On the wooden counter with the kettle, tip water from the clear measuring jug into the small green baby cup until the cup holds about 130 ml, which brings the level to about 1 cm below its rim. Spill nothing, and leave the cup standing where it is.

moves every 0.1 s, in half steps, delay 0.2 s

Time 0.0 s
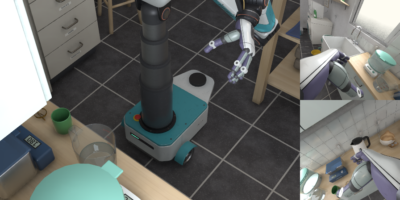C549 R391691529538550422408525471093t515490622i521603619m504605623r487605619l472601598e371719626 L544712471423552465453489587093t515510622i521397619m504395623r487394619l472399598e592751554

hold
Lt500502500i500498499m500499500
Lt500509498i500490495m500494497r500497499
Lt498518493i500480488m500485491r500494497l499494496
Lt500522487i500476482m500479485r500481488l499489492
Lt502518486i500484486m500481485r500476482l498483485
Lt500510489i500493492m500490490r500482485l498485484
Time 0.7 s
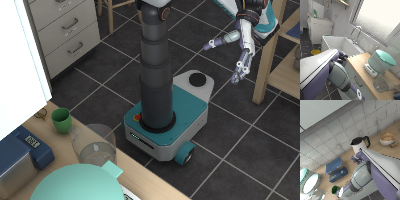C549 R391691529538550422408525471093t515490622i521603619m504605623r487605619l472601598e371719626 L544712471423552465453489587093t514523618i521382612m504385617r487390617l471395596e592751554

Lt500504495i500497496m500494494r500491491
Lt499501498r500497496
Li500501501m500499500r500501501
L496502498t500497501i500506505m500504504r500507506l501504505
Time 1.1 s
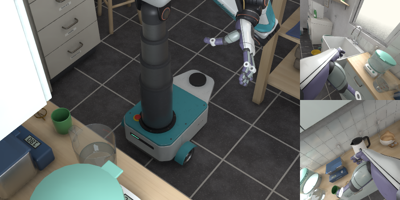C549 R391691529538550422408525471093t515490622i521603619m504605623r487605619l472601598e371719626 L544712471423552465453489587093t515537606i521370599m504369604r487368600l469378580e592751554

L487506497498498501500t500493504i500509508m500508507r500510509
L468518490496494501500t500492507i500506505m500506505r500506505l501504505
L445532484494490502500t500495504i500505504m500505504r500506504l501503504
L425544476493488504500t500496505i500504504m500505504l501503503
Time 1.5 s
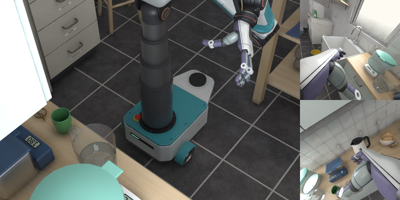C549 R391691529538550422408525471093t515490622i521603619m504605623r487605619l472601598e371719626 L541714469423552462451490586093t515531609i521377606m504375609r487376608l470382584e591752554

L414550473493486504500t500497503i500504503
R501498502 L412552472493486504500t500494504i500502501m500501500
L412552472491486505500t501485508i500507503m500503501
L412552472491486505500t500499500i500500499m500500501
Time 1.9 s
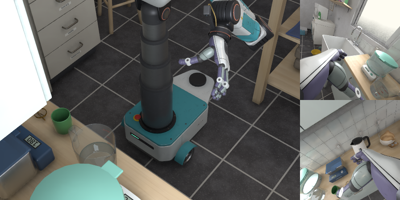C549 R391691529538550422408525471093t515490622i521603619m504605623r487605619l472601598e371719626 L523725463426548452443493582093t515526614i521382609m504380613r487380609l471385587e585757551

L412554472491484505500t500498501i500503502m500502501
L412554472491484505500t500491503i500505502m500504501e428538477
L410554474491486505500t501484506i500509504m500505501e421540480
L412552472493486504500t500508496i500496498m500498500e409542488
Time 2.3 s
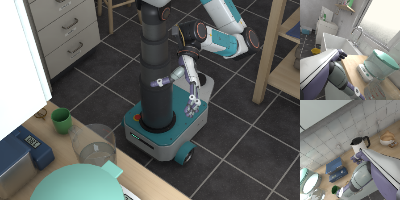C549 R391691529538550422408525471093t515490622i521603619m504605623r487605619l472601598e371719626 L503736456431541441434496575093t515519618i521386611m504382614r487380609l471385587e571765546

L410552471493486504500t500514494m500496499e401540494
L412552472490486503500e401536500
L413554474490486503500e400530503
L420548476493486504500e409520503
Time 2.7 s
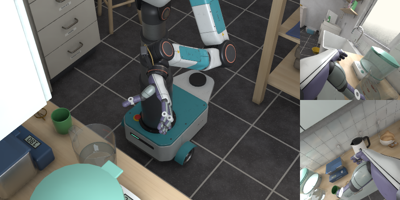C549 R391691529538550422408525471093t515490622i521603619m504605623r487605619l472601598e371719626 L484748449436535431426499567093t515524616i521382610m504380613r487380609l471385587e550773544

L434538480494488502500e423512502
L456526488496492501500e449506501
L476514494
L492504496
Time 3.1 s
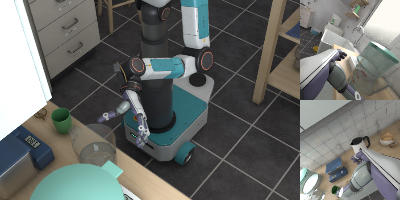C549 R391691529538550422408525471093t515490622i521603619m504605623r487605619l472601598e371719626 L470756445442531425421500561093t515526615i521382610m504380613r487380609l471385587e536776544

hold
L501498502498500501500
R501498502
L503500500r500498499l500498499
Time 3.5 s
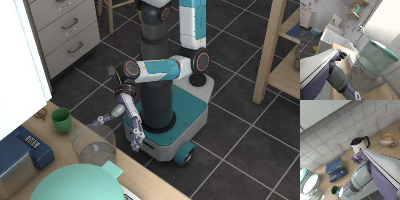C549 R390691529538550422408525471093t515490622i521603619m504605623r487605619l472601598e371719626 L468757444442530424421501561093t515526615i521382610m504380613r487380609l471385587e532776544

L500500497t500497501r500501502l501501501
L494500492t500489505i500504502m500503501
L480502483t500497501i500501500m500501500
R500500500 L468504472t500490504i500505502m500503501r500501500l500501501
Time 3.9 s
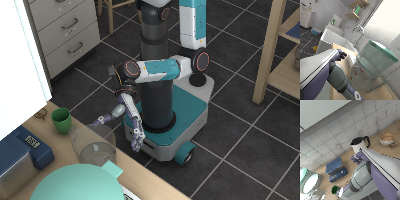C549 R391691529538550422408525471093t515490622i521603619m504605623r487605619l472601598e371719626 L468757444442530424420501561093t515524616i521382610m504380613r487379610l471385587e532776544

L463506466t500482505i500508503m500505501
L462508461t501478506i500509504m500506502e464484473
L468510464i500507503e470484473
L477510470t500518493i500491497m500494499e475486479
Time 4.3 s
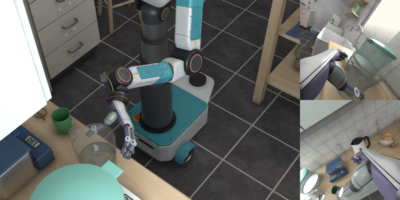C549 R391691528538550422408525471093t515490622i521603619m504605623r487605619l472601598e371719626 L461758437442530424420500561093t515509621i521389613m504385614r487381611l471386589e526775541

L484510477t499519493m500496501r500502502l500502502
L491508486t499507497i500497499m500497499r500505504l500504504
L497502497t500495501i500502501r500502502l500502502
Lt500491503i500504502m500501500
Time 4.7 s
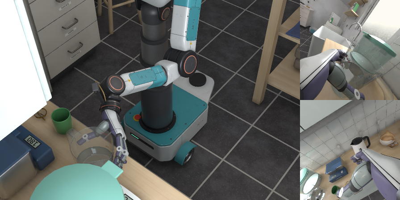C549 R390691528538550422408525471093t515490622i521603619m504605623r487605619l472601598e371719626 L456761431442530424420501561093t515520617i521383611m504382615r487382612l471387590e521772536

L500498500t500499500i500502501r500501500l501500500
Lt500490503i500507503m500503502r500503502l500503502
Lt501473504i500515505m500508502l500503502
R501498502 Lt503456501i499522506m500512503
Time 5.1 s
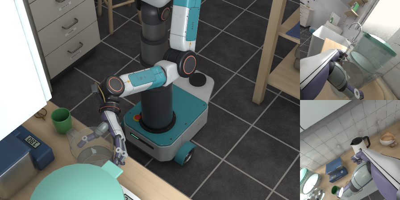C549 R390691528538550422408525471093t515490622i521603619m504605623r487605619l472601598e371719626 L456761430442530424420501561093t515513619i521385612m504384615r488385614l472389592e520772536

L500500500t504460500i499521506m500510502
L500500500t503461499i500523506m500510502r500502501l500501501
Li500524507m500511503
L499498498t502461498i500525507r500502501l500502501
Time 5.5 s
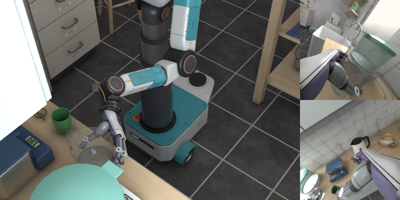C549 R390691529538550422408525471093t515490622i521603619m504605623r487605619l472601598e371719626 L456761431442530424421500561093t515505622i521387612m504388616r488387615l471392593e520772536

Li499526507m500512503r500502501l500502501
L503500500t502460497i500527507m500513503
hold
L501500502t502459497i500528507m500514503r500502501l500501501
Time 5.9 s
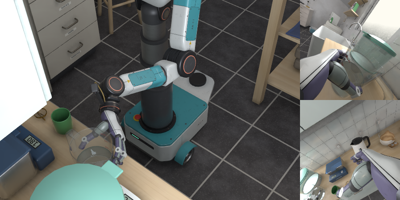C549 R391691529538550422408525471093t515490622i521603619m504605623r487605619l472601598e371719626 L456761431442530424421500561093t515504622i521386613m504388617r488390617l471394595e520772536

hold
R500500500
L500498500
hold
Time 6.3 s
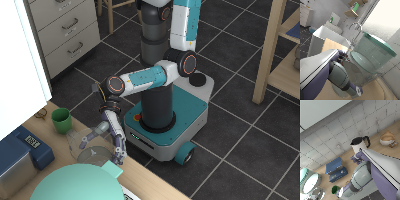C549 R391691529538550422408525471093t515490622i521603619m504605623r487605619l472601598e371719626 L456761431442530424420501561093t516504622i521387613m504388617r488391617l471395596e520772536

L500496500t501458496i499528507m500514503l500501501
L500490500
L498484501
L498474501498500501500
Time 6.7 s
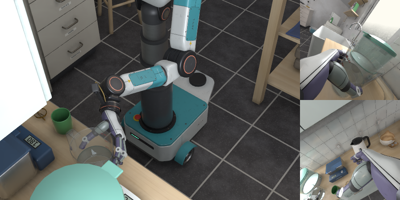C549 R391691528538550422408525471093t515490622i521603619m504605623r487605619l472601598e371719626 L456760431442530424420500561093t514505622i521387613m504388618r487391617l471396597e520772536

L501466502497500503500t505457496r500508503
L501468502497500503500
L501474502t508458496m501514503r500509503
L501484502498500501500
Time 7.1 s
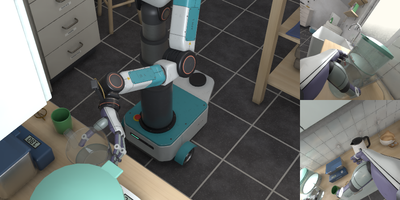C549 R391691528538550422408525471093t515490622i521603619m504605623r487605619l472601598e371719626 L456755431442529424420500561093t511504622i520390615m503389618r487391618l471396597e519771535

Lt508457496i500524506
hold
Lt508449496i500528507m501517505l500503502
Lr501506502l500504503
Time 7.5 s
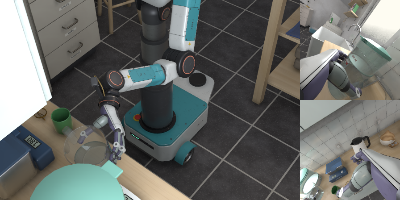C549 R390691528538550422408525471093t515490622i521603619m504605623r487605619l472601598e371719626 L456754431442528424420500561093t513506622i520391615m503390619r487393618l471396597e519771535

hold
hold
L503492503
Lt507448494i500526505m501515502r500510503
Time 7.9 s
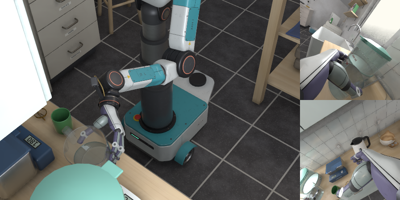C549 R390691528538550422408525471093t515490622i521603619m504605623r487605619l472601598e371719626 L456754431442528424420500561093t514506623i520392617m503391621r487394619l471400599e519771535

hold
hold
hold
L500498503498500501500
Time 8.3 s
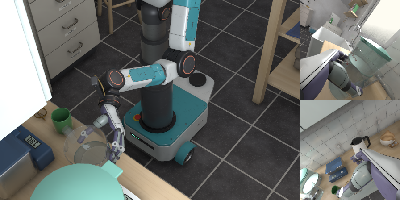C549 R390691528538550422408525471093t515490622i521603619m504605623r487605619l472601598e371719626 L456754431442528424420500561093t515505623i520392617m503391621r486395619l471400599e519771535

L501500504496500501500
L502506506493500504500t504448493r501509503e509506505
L504510507491500505500e513508510
L506510510490500506500e512510514
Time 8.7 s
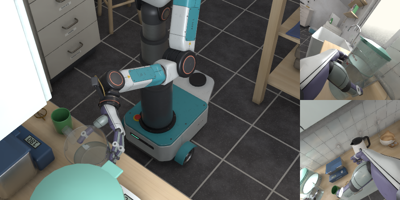C549 R390691528538550422408525471093t515490622i521603619m504605623r487605619l472601598e371719626 L456754431442527423420501561093t515505623i520392617m503391621r486395619l471400599e519771535

L505508512488500507500e511510517
L505506512488500507500
L505506512488500507500
L506506510488500507500
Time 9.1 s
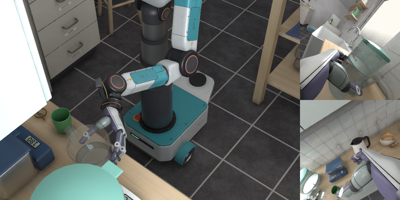C549 R390691528538550422408525471093t515490622i521603619m504605623r487605619l472601598e371719626 L457757433441518421420502560093t514505623i520392617m503391621r486394619l471400599e522773538

L506508510488500507500
L505504509487500506500
L503504510487500506500
L503504510490500506500
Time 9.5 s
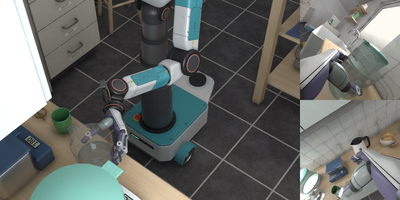C549 R390691528538550422408525471093t515490622i521603619m504605623r487605619l472601598e371719626 L458759435440507420420503560093t514505623i520392617m503391621r486394619l471400599e524776542

L504502507494500505500t504448493i501525505m501514502r501511503
L503498503
hold
L501496502498500501500
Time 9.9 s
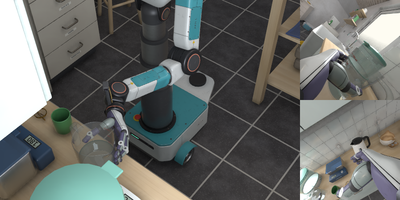C549 R390691528538550422408525471093t515490622i521603619m504605623r487605619l472601598e371719626 L458760436440501420420504560093t513505623i520392617m503391621r486394619l471400599e525776544

hold
hold
L501498502t506447493i501524505
L501502502t505460499i501518505m501510502r501508502
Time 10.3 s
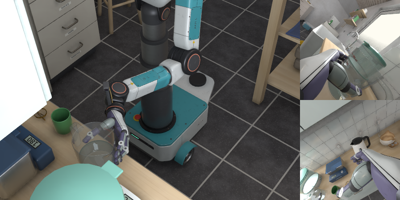C549 R390691528538550422408525471093t515490622i521603619m504605623r487605619l472601598e371719626 L458760436440501420420504560093t513505623i520392617m503391621r486394619l471400599e525776544

Lt501486502i500506502m500503501r500503501
Lt499500500i500499500m500499500r500499500
Lt499500499m500499499r500499500l500499500
Lt499500499i500499499r500499499
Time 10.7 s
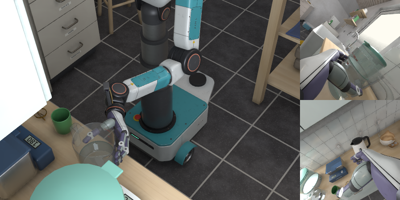C549 R391691528538550422408525471093t515490622i521603619m504605623r487605619l472601598e371719626 L459760436440500420420504560093t513506623i520391616m502390621r486394619l471400599e525776544

Lt500501499m500499499r500499499l500498499
Lt500503499i500498498m500497498r500496498l500497498
Lt501508497i501495495m501494495r501493495l501495497
Lt501513495i501491493m501492494l501491493
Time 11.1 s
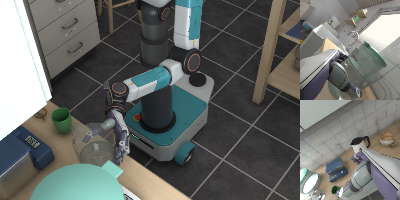C549 R391691529538550422408525471093t515490622i521603619m504605623r487605619l472601598e371719626 L459760436440500420420504560093t512508622i519389615m502388619r486391618l471398598e525776544

Lt500513495i501494495r501492494l500489491
Lt499509496i501498499m501498499
Lm501500500
Lt502502498
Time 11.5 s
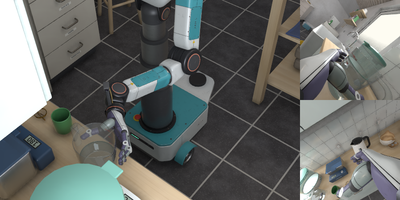C549 R391691529538550422408525471093t515490622i521603619m504605623r487605619l472601598e371719626 L459760436440500420420504560093t513521617i520381609m503380614r487383612l472388591e525776544

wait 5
L500500500
hold
hold
hold
L499498498502500499500
L499498496505502496500
L498500491509504495500
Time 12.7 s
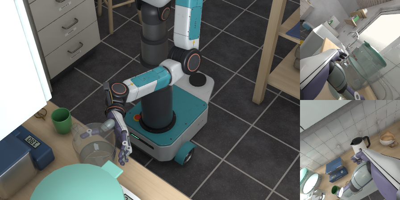C549 R391691529538550422408525471093t515490622i521603619m504605623r487605619l472601598e371719626 L459760436440500420420504560093t515522616i521382610m504381614r487380610l471386589e525776544

L495498488512506495500
L494498487513506494500r500501501
L494498487512506493500
L495498488510506494500
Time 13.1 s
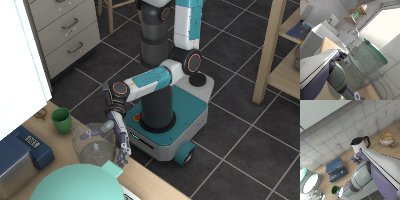C549 R391691529538550422408525471093t515490622i521603619m504605623r487605619l472601598e371719626 L457761434437508423422502563093t515522616i521382610m504381614r487380610l471386589e525775541

L496498493509506495500t500499500i500502501m500502501r500502501l500502502
L497498497506504498500t500497501i500501500m500501500r500502502
L499498498t500487504i500505502m500503501
L499498498502500499500t500488505i500505503m500503501r500504503l500503503
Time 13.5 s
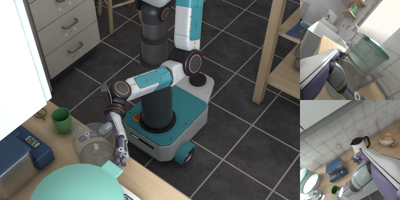C549 R391691529538550422408525471093t515490622i521603619m504605623r487605619l472601598e371719626 L456761432435516426425501566093t515522616i521383610m504381614r487382611l471386589e525774539

Lt500496502i500502502m500501501
L500500500500500500500i500502501
L501500502t500499500i500503501l500502501
Lm500501500r500501500
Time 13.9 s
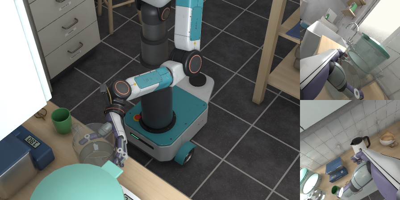C549 R390691528538550422408525471093t515490622i521603619m504605623r487605619l472601598e371719626 L456761432435518426425500566093t515513619i521384611m504384615r487386615l471390592e525774538

Li500504502l500501501
Lt500497501m500502501r500501501
Lt500496501i500505502
Lt500494501i500505502m500502501r500501501
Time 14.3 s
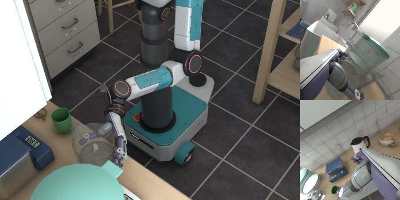C549 R390691529538550422408525471093t515490622i521603619m504605623r487605619l472601598e371719626 L456761432435517426425500566093t515513619i521384611m504384616r487387615l471392593e525774538

Lt500493502i500505503m500502501l500501501
Lt500492502i499506503m500502501
Lt500491502i499507503m500502501r500501500
Lt501488502i499508503m500503501l500501501
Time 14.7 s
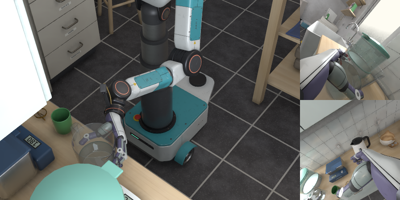C549 R391691528538550422408525471093t515490622i521603619m504605623r487605619l472601598e371719626 L456761432435517426425500566093t515512619i521385611m504386616r487388616l472392594e525774538

Lt501487503r500501501
Lt501486503i500508504m500504501
Lt501484503i500509504r500501501
Lt501483503i499510504m500504502
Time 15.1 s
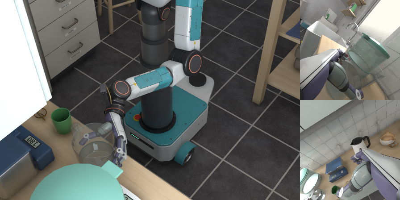C549 R391691528538550422408525471093t515490622i521603619m504605623r487605619l472601598e371719626 L456761432435517426425500566093t515511620i521386612m504386617r487388616l472394595e525774538

Lt501481503m500505502r500502500l500501500
Lt501480503i499511504
Lt501478503i499512504m500506501r500503501
Lt501476503r500504501
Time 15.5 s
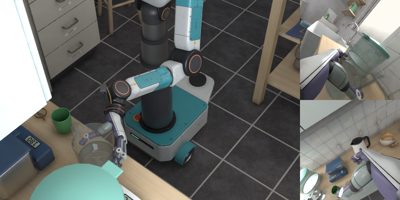C549 R391691529538550422408525471093t515490622i521603619m504605623r487605619l472601598e371719626 L456761432435517426425500566093t515511620i521386613m504387618r487389617l472394595e525774538

hold
Lt501473503i499513505m500506502l500500501
Lt501472503m500507502r501502501
Lt501471503i499514505
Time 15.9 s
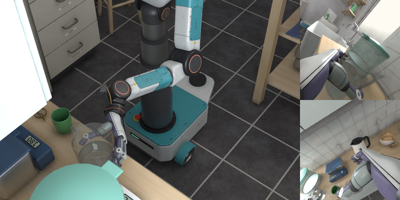C549 R391691529538550422408525471093t515490622i521603619m504605623r487605619l472601598e371719626 L456761432435517426425500566093t515511620i521386613m504387617r487390617l472395595e525774538

Lt501470503
Lt501469502i499515505m500508502r500504502
R503498503 L503498500t501467502i499516505r500505502
hold
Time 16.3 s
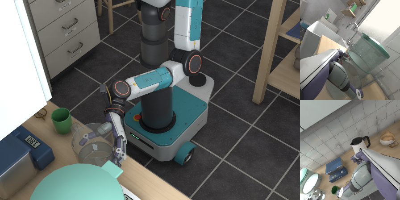C549 R390691528538550422408525471093t515490622i521603619m504605623r487605619l472601598e371719626 L456761432435517426425500566093t515510620i521386613m504387618r488390616l472395596e525774538

Lt502465502i499517506m501510502r500507502
hold
Lt502463501i500518505
Lt502461501i500518506r501505502
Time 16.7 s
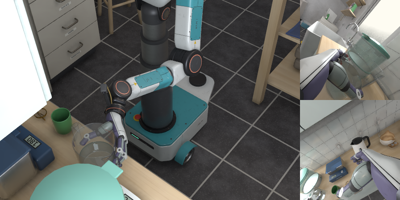C549 R391691529538550422408525471093t515490622i521603619m504605623r487605619l472601598e371719626 L456761432435517426425500566093t515510621i521386613m504387618r487390617l472395596e525774538

R500498500 Lt502460501i499519506m500511503
Lt502459500r501506502
Lt502458499i499520506m500512502r500507503
L500498500
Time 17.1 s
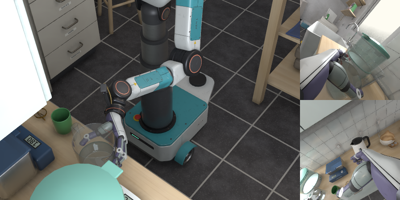C549 R391691529538550422408525471093t515490622i521603619m504605623r487605619l472601598e371719626 L456761432435517426425500566093t515510621i521386613m504387618r487389616l472395596e525774538

L500496500t503456499i500522507m501513503r501509503
L500490500t503455499m501514503r501510504
L500482500t503454498i500523507r501511504
L501472502
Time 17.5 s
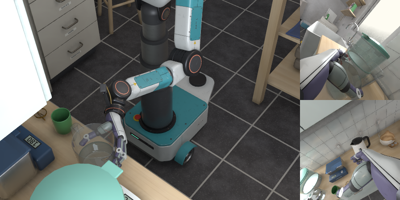C549 R391691529538550422408525471093t515490622i521603619m504605623r487605619l472601598e371719626 L456761432435518426425500566093t515509621i521386613m504387618r487389617l472395596e525774538

L501466502t504453498r501508503e505494488
L501468502
L501476502
L500484503498502501500
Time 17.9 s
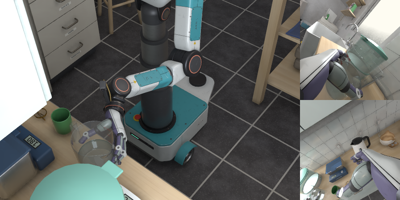C549 R391691528538550422408525471093t515490622i521603619m504605623r487605619l472601598e371719626 L456757432435518426425500566093t514509621i521386613m503387618r487389617l472395596e525773537

hold
hold
Lt506453498r501509503
hold
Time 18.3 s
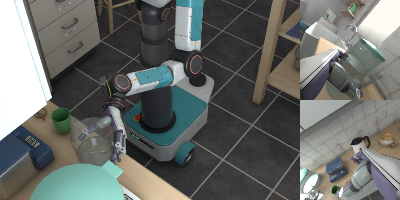C549 R391691528538550422408525471093t515490622i521603619m504605623r487605619l472601598e371719626 L456754432434517427426500567093t513509621i521386613m503386618r487389617l472395596e526772536

L503496503
L502496506i499522506r501512504
L508494516500502500500
L514492532498506501500
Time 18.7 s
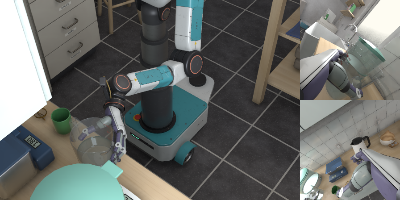C549 R391691528538550422408525471093t515490622i521603619m504605623r487605619l472601598e371719626 L456754432434517427426500567093t514509621i521386613m503387618r487389617l472395596e526773536

L521490550498510501500
L524490566498512501500e563512531
L523490577498516501500e571510535
L518490584498520501500e570508538
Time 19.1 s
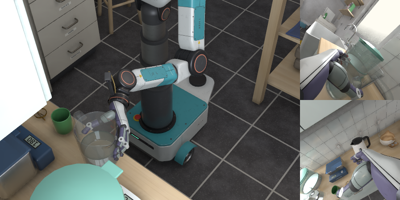C549 R391691528538550422408525471093t515490622i521603619m504605623r487605619l472601598e371719626 L459753438431517430429500570093t515509621i520386613m503387618r486390617l472395596e531775540

L511490588500522503500e568504537
L501492588501522502500e561498532
L491494589504524502500e554496528
L484496587504526502500e545496522
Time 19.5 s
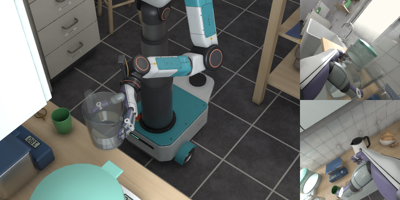C549 R391691528538550422408525471093t515490622i521603619m504605623r487605619l472601598e371719626 L462752456422515440439500579093t515509621i520386613m503387618r486390617l472395596e546776548

L473498583505526503500e534496516
L465496579507526505500t503454497i501521506r501513504e523494509
L457496573508526504500e510496502
L446498566510526502500e498500491
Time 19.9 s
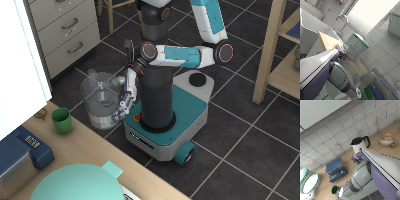C549 R391691528538550422408525471093t515490622i521603619m504605623r487605619l472601598e371719626 L457751478411516458457495590093t515509621i520386613m503387618r486390617l472395596e557775553

L438496557511526504500e483500480
L432494549514526504500t503455498r502514504e473498471
L431492542515524503500e464498463
L433492535520522502500
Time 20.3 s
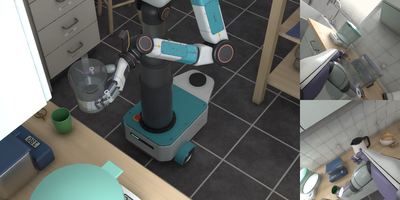C549 R391691528538550422408525471093t515490622i521603619m504605623r487605619l472601598e371719626 L446752491405516475473488595093t515508622i520385612m503386618r486389617l472395596e555775552

L441494523524516504500
L452496511527510504500
L464496501528506503500
L473496496528502500500
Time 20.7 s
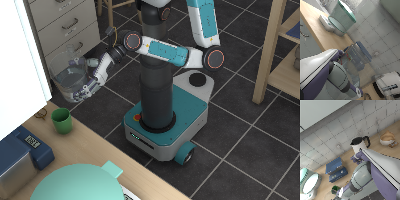C549 R391691528538550422408525471093t515490622i521603619m504605623r487605619l472601598e371719626 L431751499402516492488473596093t515509622i520386612m503386618r486390617l472395596e545775545

L484498493528500500500e472492479
L492500494527500501500
L498500494524500501500
L500500497520500502500t502455498r501515505
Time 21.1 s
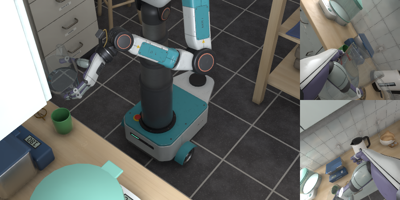C549 R390691528538550422408525471093t515490622i521603619m504605623r487605619l472601598e371719626 L425751498401516498491453588093t515509622i520386612m503386618r487390617l472395596e537775541

L502500499516500500500
L502500499510500499500
L502496499506500501500r502517505
Lr502515505
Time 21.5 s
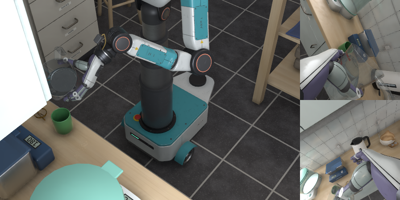C549 R391691528538550422408525471093t515490622i521603619m504605623r487605619l472601598e371719626 L424752498401516501491440580093t514509622i520386612m503386618r486389617l472395596e535774539

L501496502503500500500
hold
Lt503456498r501513504
hold
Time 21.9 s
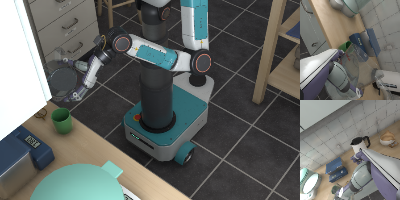C549 R391691528538550422408525471093t515490622i521603619m504605623r487605619l472601598e371719626 L424752497401516501491437577093t514509622i521386612m503386618r487389617l472395596e534774539

hold
Lm501515503r501516505
Lr501517505
hold
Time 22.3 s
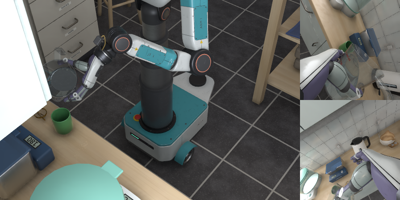C549 R391691528538550422408525471093t515490622i521603619m504605623r487605619l472601598e371719626 L424752497401516501491437577093t514509622i521385612m503386618r487389617l472395596e534774539

hold
hold
hold
hold
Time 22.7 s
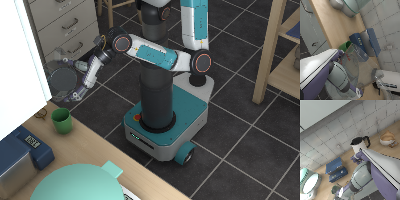C549 R391691528538550422408525471093t515490622i521603619m504605623r487605619l472601598e371719626 L424752497401516501491437577093t514509622i521385612m503386618r487389617l472395596e534774539

Lt504456498r501518505
hold
hold
hold
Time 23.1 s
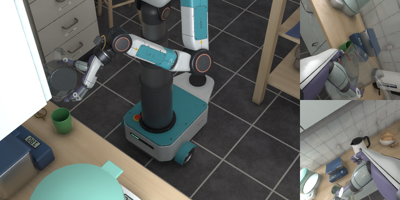C549 R391691528538550422408525471093t515490622i521603619m504605623r487605619l472601598e371719626 L424752497401516501491437577093t514509622i521385612m503386618r487389617l472395596e534774539

hold
hold
hold
hold
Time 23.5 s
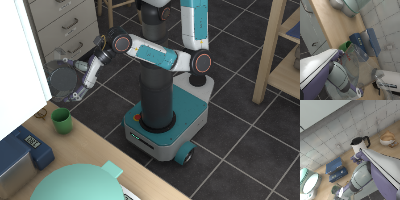C549 R391691528538550422408525471093t515490622i521603619m504605623r487605619l472601598e371719626 L424752497401516501491437577093t515509622i520385612m503386618r486390617l472395596e534774539

hold
Lt502457498r502519505
hold
hold
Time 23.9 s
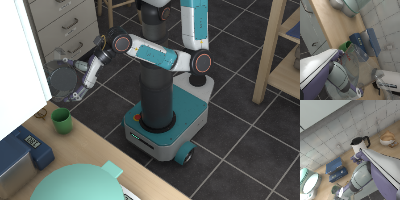C549 R391691528538550422408525471093t515490622i521603619m504605623r487605619l472601598e371719626 L424752497401516501491437577093t515509622i520385612m503386618r486390617l472395596e534774539

hold
hold
hold
hold
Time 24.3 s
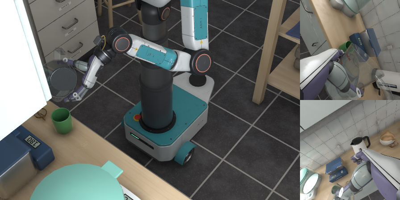C549 R391691528538550422408525471093t515490622i521603619m504605623r487605619l472601598e371719626 L424752497401516501491437577093t515509622i520385612m503386618r487390617l472395596e534774539

Lt501457498i500521506
hold
hold
hold
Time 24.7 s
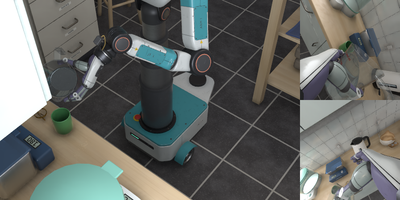C549 R391691528538550422408525471093t515490622i521603619m504605623r487605619l472601598e371719626 L424752497401516501491437577093t515509622i520386612m503386618r487390617l472395596e534774539

hold
hold
hold
Lt500458498
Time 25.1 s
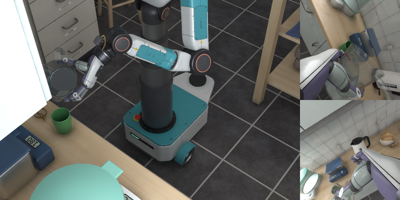C549 R391691528538550422408525471093t515490622i521603619m504605623r487605619l472601598e371719626 L424752497401516501491437577093t515509622i520386612m503386618r487390617l472395596e534774539

hold
hold
hold
hold
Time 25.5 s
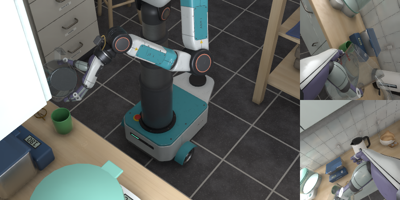C549 R391691528538550422408525471093t515490622i521603619m504605623r487605619l472601598e371719626 L424752497401516501491437577093t514509622i520386612m503386618r487390617l472395596e534774539

hold
hold
hold
hold
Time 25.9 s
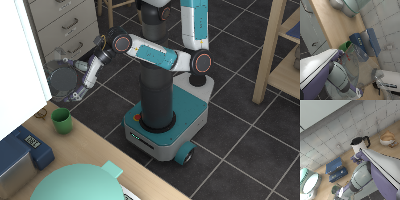C549 R391691528538550422408525471093t515490622i521603619m504605623r487605619l472601598e371719626 L424752497401516501491437577093t514509622i520386612m503386618r487390617l472395596e534774539

hold
hold
hold
hold
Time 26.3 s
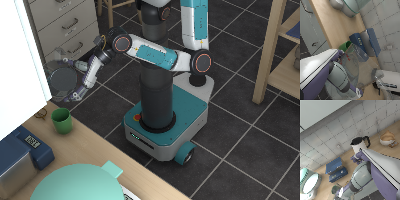C549 R391691528538550422408525471093t515490622i521603619m504605623r487605619l472601598e371719626 L424752497401516501491437577093t514509622i520386612m503386618r487390617l472395596e534774539

hold
hold
hold
hold
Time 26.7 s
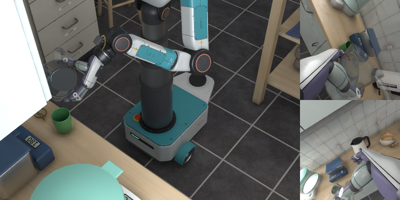C549 R391691528538550422408525471093t515490622i521603619m504605623r487605619l472601598e371719626 L424752497401516501491437577093t514509622i520386612m503386618r487390617l472395596e534774539

hold
hold
hold
L502498499501500502500
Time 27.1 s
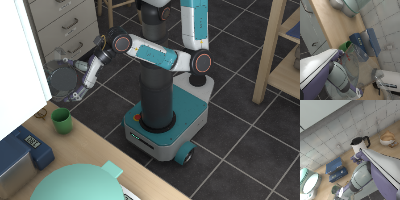C549 R391691528538550422408525471093t515490622i521603619m504605623r487605619l472601598e371719626 L424752497401516501491437577093t514509622i520386612m503386618r487390617l472395596e534774539

L502498499504502502500
L504500499507502499500
L504500499510504499500
L504502499511504501500
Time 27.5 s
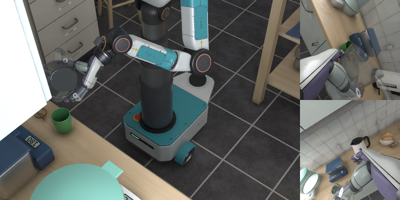C549 R391691528538550422408525471093t515490622i521603619m504605623r487605619l472601598e371719626 L424752497401515502492436576093t514509622i520386612m503386618r487390617l472395596e535773539

L503502497511502501500
L503502497513502500500
L502502499513502500500t502459498r501519505
L503502500514500501500
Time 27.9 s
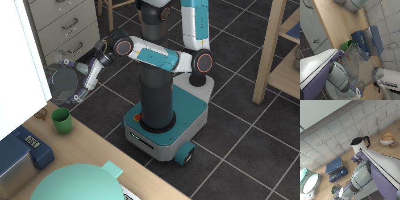C549 R391691528538550422408525471093t515490622i521603619m504605623r487605619l472601598e371719626 L425753497401515505493431572093t514509622i520386612m503386618r487390617l472395596e535773538

L503498500516500500500
L502496499514500501500
L500494497511500501500
L502492499510500499500
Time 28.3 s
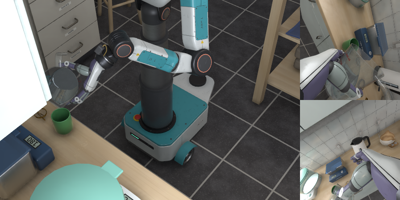C549 R391691529538550422408525471093t515490622i521603619m504605623r487605619l472601598e371719626 L425754496401514508494423564093t514509622i520385612m503386618r486390617l472395596e534773537

L502488499510500499500
L502490499508500501500
L501492502506500501500e501496492
L501492502503500500500
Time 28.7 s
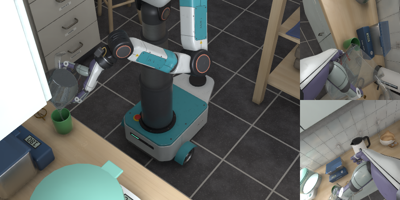C549 R391691528538550422408525471093t515490622i521603619m504605623r487605619l472601598e371719626 L425753496401513509494418557093t515509622i520385612m503386618r486390617l472395596e532772535

hold
hold
hold
hold
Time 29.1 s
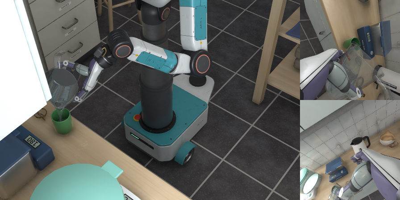C549 R391691528538550422408525471093t515490622i521603619m504605623r487605619l472601598e371719626 L425752496401513509494417555093t515509622i520385612m503386618r486390617l472395596e532771534

hold
hold
hold
Lt499459498r502518505
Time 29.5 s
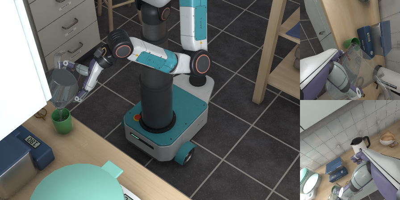C549 R391691528538550422408525471093t515490622i521603619m504605623r487605619l472601598e371719626 L425752496401513509494417555093t515509622i520385612m503386618r486390617l472395596e532771534

hold
hold
hold
L501496502503500500500
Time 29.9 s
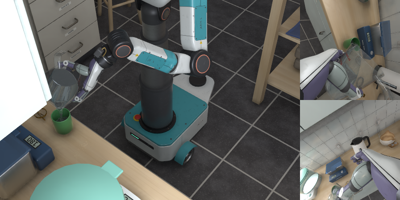C549 R391691528538550422408525471093t515490622i521603619m504605623r487605619l472601598e371719626 L425752496401513509494417555093t515509622i520385612m503386618r487390617l472395596e532771534

hold
L500494500503500500500
L500494500503500500500
L500494500503500500500
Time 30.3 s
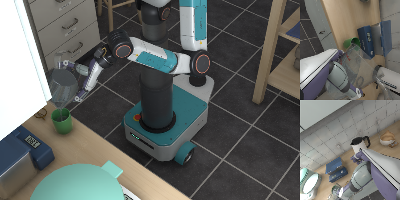C549 R391691528538550422408525471093t515490622i521603619m504605623r487605619l472601598e371719626 L425752496401513509494416554093t514509622i520385612m503386618r487390617l472395596e532771534

L500494500503500500500
L503494500503500500500
L503496500503500500500
L501496502
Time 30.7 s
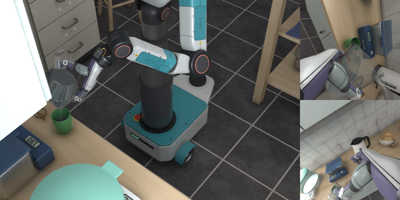C549 R391691528538550422408525471093t515490622i521603619m504605623r487605619l472601598e371719626 L425751495401513510494415553093t514509622i520385612m503386618r487390617l472395596e531771534

hold
hold
hold
hold
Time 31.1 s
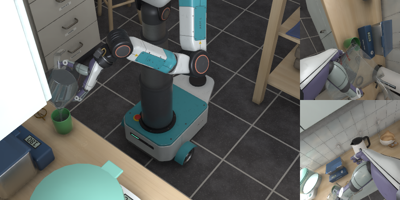C549 R391691528538550422408525471093t515490622i521603619m504605623r487605619l472601598e371719626 L425751495401513510494415552093t514509622i520385612m503386618r487390617l472395596e531771534

hold
hold
hold
hold
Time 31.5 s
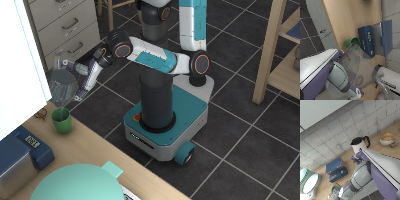C549 R391691528538550422408525471093t515490622i521603619m504605623r487605619l472601598e371719626 L425751495401513510494415552093t514509622i520385612m503386618r487390617l472395596e531771534

hold
hold
hold
hold
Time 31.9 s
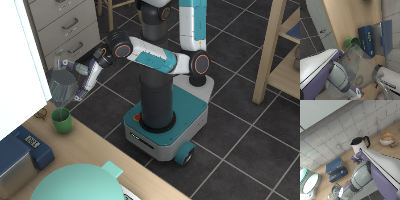C549 R391691528538550422408525471093t515490622i521603619m504605623r487605619l472601598e371719626 L425751495401513510494415552093t514509622i520385612m503386618r487390617l472395596e531771534

L501500502498500501500
L501502502494500499500
L500506503490500501500
L501508504486500502500
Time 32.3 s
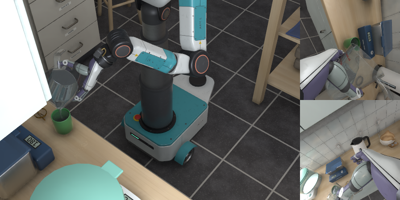C549 R391691528538550422408525471093t515490622i521603619m504605623r487605619l472601598e371719626 L425752496401512510494415553093t514509622i520385612m503386618r487390617l472395596e532771534

L502506506484500500500
L502502506483500498500
L501498504484500500500
L499496506487500500500
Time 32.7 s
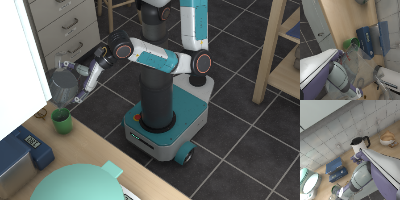C549 R391691529538550422408525471093t515490622i521603619m504605623r487605619l472601598e371719626 L425754496401514508494422562093t514509622i520385612m503386618r487390617l472395596e534772536

L501494504492500499500
L501494504494500499500
hold
L500496503498500501500
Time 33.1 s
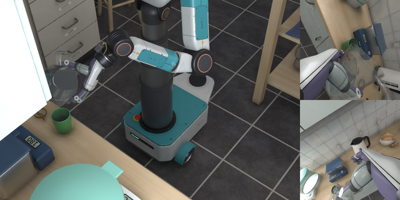C549 R391691529538550422408525471093t515490622i521603619m504605623r487605619l472601598e371719626 L425754497401515507494427569093t514509622i520386612m503386618r487390617l472395596e535773537

hold
hold
hold
hold
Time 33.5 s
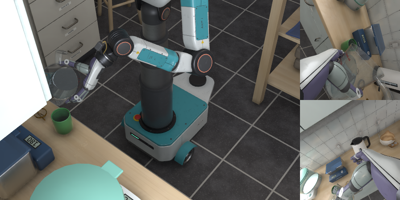C549 R391691529538550422408525471093t515490622i521603619m504605623r487605619l472601598e371719626 L425753497401515507494428570093t514509622i520386612m503386618r487390617l472395596e535773537

hold
hold
hold
hold
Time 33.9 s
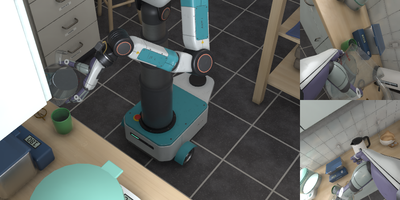C549 R391691529538550422408525471093t515490622i521603619m504605623r487605619l472601598e371719626 L425753497401515507494428570093t514509622i520386612m503386618r487390617l472395596e535773537

hold
hold
hold
hold
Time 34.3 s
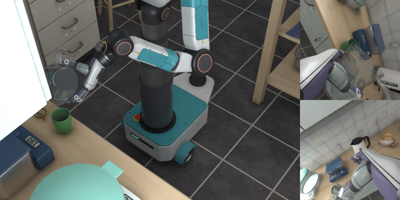C549 R391691528538550422408525471093t515490622i521603619m504605623r487605619l472601598e371719626 L425753497401515507494428570093t514509622i520386612m503386618r487390617l472395596e535773537

hold
hold
L501496502499500498500
L501494502496500498500
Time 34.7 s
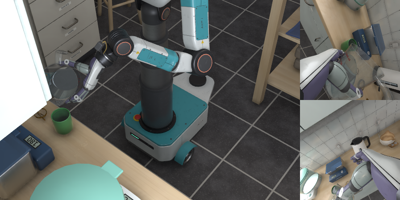C549 R391691528538550422408525471093t515490622i521603619m504605623r487605619l472601598e371719626 L425753497401515507494428570093t514509622i520386612m503386618r487390617l472395596e535773537

L499490506490500501500
L499488508482500500500
L502488512474500501500
L505486512470500502500
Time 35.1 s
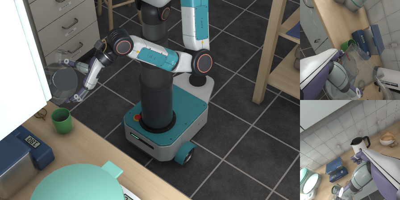C549 R391691528538550422408525471093t515490622i521603619m504605623r487605619l472601598e371719626 L425752498401516506494433574093t514509622i520386612m503386618r487390617l472395596e535773538

L507490512469500500500e519502507
L512492511467500499500e525502508
L517494511467500499500e530502511
L525494508469498500500e537502516
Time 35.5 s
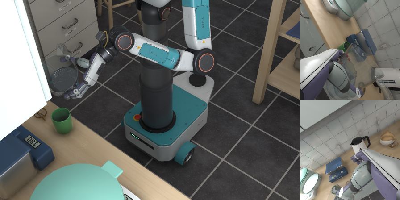C549 R391691529538550422408525471093t515490622i521603619m504605623r487605619l472601598e371719626 L426751500401517502493449586093t514509622i520386612m503386618r487390617l472395596e538774539

L537496498470494499500t502459498i501520506m500515503
L551498486472490497500
L565502475476484499500
L574504464479478500500e554498536
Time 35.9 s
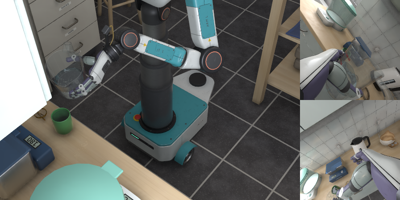C549 R391691529538550422408525471093t515490622i521603619m504605623r487605619l472601598e371719626 L431750500402519496491471595093t514509622i520386612m503386618r487390617l472395596e546774543

L575502456483476498500e547496531
L571500448486474496500e533498527
L564500439489472496500e518502519
L554498431490472498500e504502507
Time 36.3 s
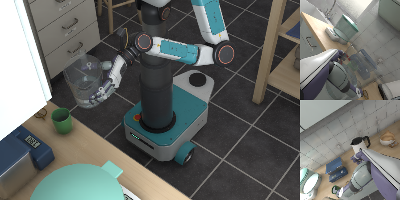C549 R391691529538550422408525471093t515490622i521603619m504605623r487605619l472601598e371719626 L448751491405518476474489596093t515509622i520386612m503386618r486390617l472395596e559773551

L544498424492474496500e487504497
L533496421493474498500e474506488
L522498417496474498500e461508481
L513498413496474498500e451508476
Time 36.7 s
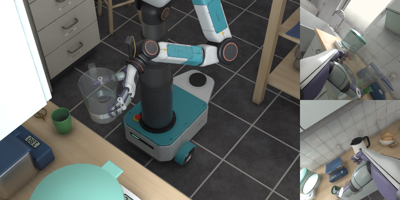C549 R391691529538550422408525471093t515490622i521603619m504605623r487605619l472601598e371719627 L460752474412518457455497589093t515509622i520386613m503386618r486390617l472395596e557774551

L502498412497474500500e440504469
L492498413500476500500e431502464
L483498415500480500500e424498462
L476500418500482500500e424492462
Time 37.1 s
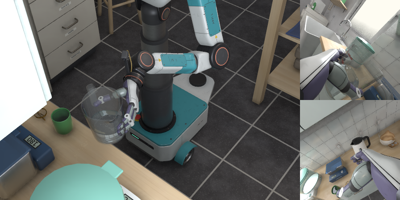C549 R391691528538550422408525471093t515490622i521603619m504605623r487605619l472601598e371719626 L462752457421518442441499581093t515509622i520386613m503387618r486390617l472395596e548775546

R500498503 L472502427500484500500t500459498i500519506m502515503e428488464
L476506437500486500500e439486470
L485520460500490500500e461494488
L494532487e484502503
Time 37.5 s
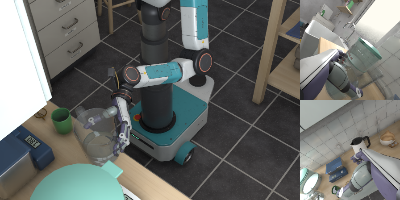C549 R391691528538550422408525471093t515490622i521603619m504605623r487605619l472601598e371719626 L457753436430518431429499571093t514508622i520387613m503387618r486391617l472395596e530773537

L500532500e496506508
L501520502e499504506
L500508503e500500503
hold
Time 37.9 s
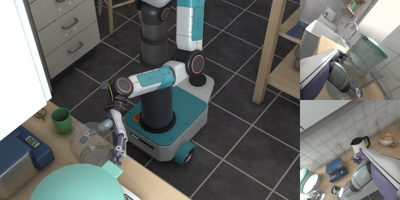C549 R391691528538550422408525471093t515490622i521603619m504605623r487605619l472601598e371719626 L456760432432518428427499569093t514508622i520388613m503388618r487391618l472395596e527773538

L501502502
hold
L500500500
hold
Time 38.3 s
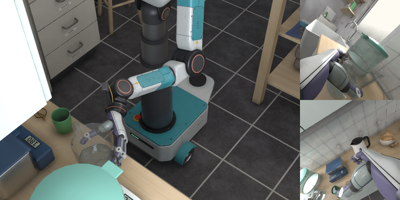C549 R391691529538550422408525471093t515490622i521603619m504605623r487605619l472601598e371719626 L456760433432518428427499569093t514508622i520388613m504388618r487391618l472395596e528773538

L501496502
hold
R500500500 L500496500
R498498501 L500498500
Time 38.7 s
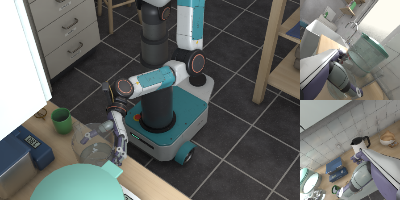C549 R391691529538550422408525471093t515490622i521603619m504605623r487605619l472601598e371719626 L457760433433518428427499569093t515508622i521388613m504388618r487392618l472395596e528773538

hold
L501498502
R503500500 L504498502
hold
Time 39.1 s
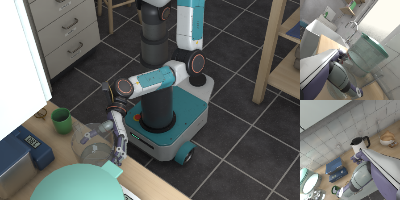C549 R390691529538550422408525471093t515490622i521603619m504605623r487605619l472601598e371719626 L456760433432518429427499569093t515508622i521388613m504388618r487392618l472395596e528773538

hold
L500498500
Lt500469500i500513504m501510502r500511503
Lt500489502i500504502m500503501r500504501
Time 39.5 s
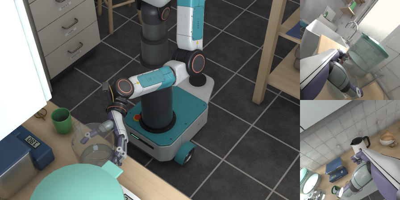C549 R391691529538550422408525471093t515490622i521603619m504605623r487605619l472601598e371719626 L457760433432518429427499569093t515508622i521388613m504388618r487392618l472395596e528773538

Lt500501500i500499500m500499500r500499500
Ll500499499
Lt501500500i500499499m500499499r500499500
Lr500499499l500498498
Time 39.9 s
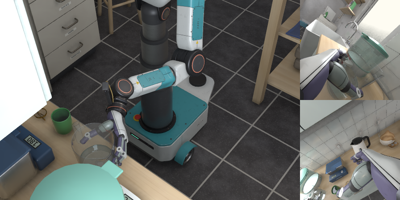C549 R391691529538550422408525471093t515490622i521603619m504605623r487605619l472601598e371719626 L456760433432518428427499569093t514510622i520387613m503387618r487391617l472395596e528773538

Lt502501499i500497497m500497497r500497498l500497497
Lt502505497i500496497m500496497r501496497l500495496
Lt502510494r501496497
Lt497508496i501499500m501499500
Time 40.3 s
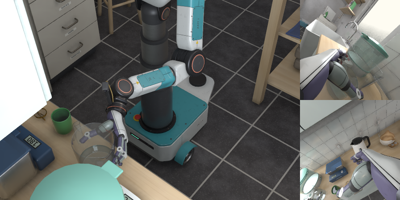C549 R391691529538550422408525471093t515490622i521603619m504605623r487605619l472601598e371719626 L456760433432518429427499569093t514512621i520385612m503386617r487389616l472393594e528773538

L501500502t499506497i501498499m501498499r500497498l500498498
L503502503t500506498i501495496m500495497r500494496l500495495
L506502508t501507496i500493494m500493495r500492494l499494494
L520496520t501505495i500496496m500496496
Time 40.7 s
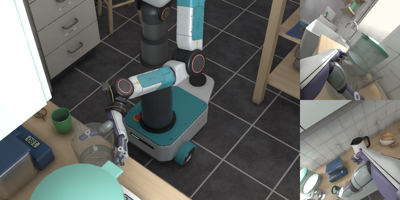C549 R391691529538550422408525471093t515490622i521603619m504605623r487605619l472601598e371719626 L456760433432518429427499569093t514521616i521382610m504382615r488385613l471389591e528773538

L534490534i500499499m500499499
L544482547i500502501e549510527
L549474553i500502502e556508526
L548462551i500502502e553504523
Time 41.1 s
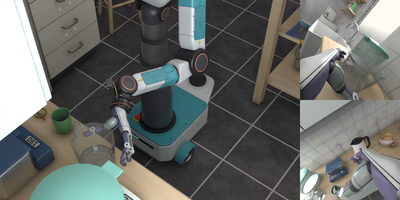C549 R391691528538550422408525471093t515490622i521603619m504605623r487605619l472601598e371719626 L461760437433518428427499569093t510522615i521376605m504377610r488377608l470383585e532775541

L544454547e547500518
L538448539e536498509
L530450532e527496501
L520464520
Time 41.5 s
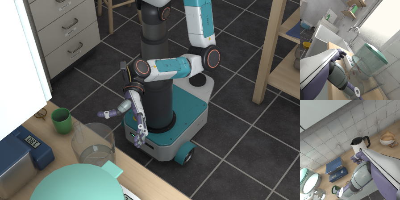C549 R391691529538550422408525471093t515490622i521603619m504605623r487605619l472601598e371719626 L472751449432518429427499569093t515528611i521379607m504377611r488377607l470383585e545776547

L511480509t500501500
hold
hold
hold
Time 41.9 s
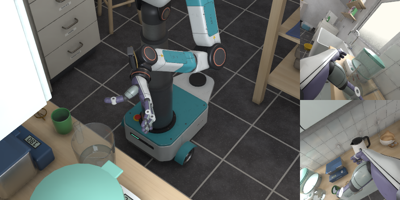C549 R391691529538550422408525471093t515490622i521603619m504605623r487605619l472601598e371719626 L476744453433518428427499568093t515528611i521379607m504377611r488377607l470383585e548775546

hold
hold
hold
hold
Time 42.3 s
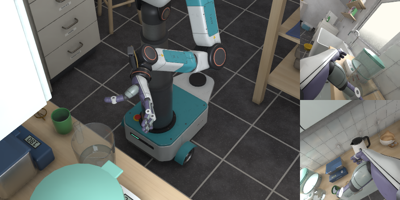C549 R391691529538550422408525471093t515490622i521603619m504605623r487605619l472601598e371719626 L476744453433518428427499569093t515528611i521379607m504377611r488377607l470383585e548775546

hold
hold
hold
hold
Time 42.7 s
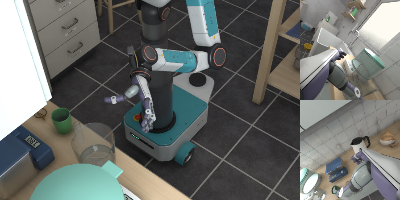C549 R391691529538550422408525471093t515490622i521603619m504605623r487605619l472601598e371719626 L475744453432518428427499569093t515528611i521379607m504377611r488377607l470383585e548775546

hold
hold
hold
hold
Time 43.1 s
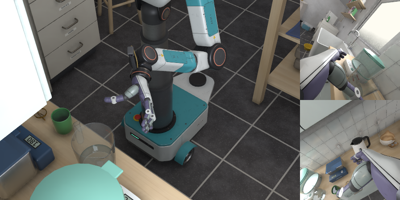C549 R391691529538550422408525471093t515490622i521603619m504605623r487605619l472601598e371719626 L475744453432518428427499569093t515528611i521379607m504377611r488377607l470383585e548775546

hold
hold
hold
hold
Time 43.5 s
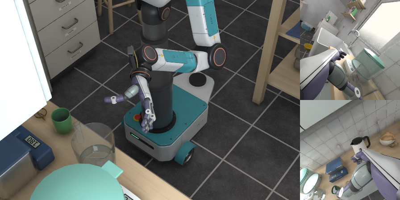C549 R391691529538550422408525471093t515490622i521603619m504605623r487605619l472601598e371719626 L475744453432518428427499569093t515528611i521379607m504377611r488377607l470383585e548775546

done
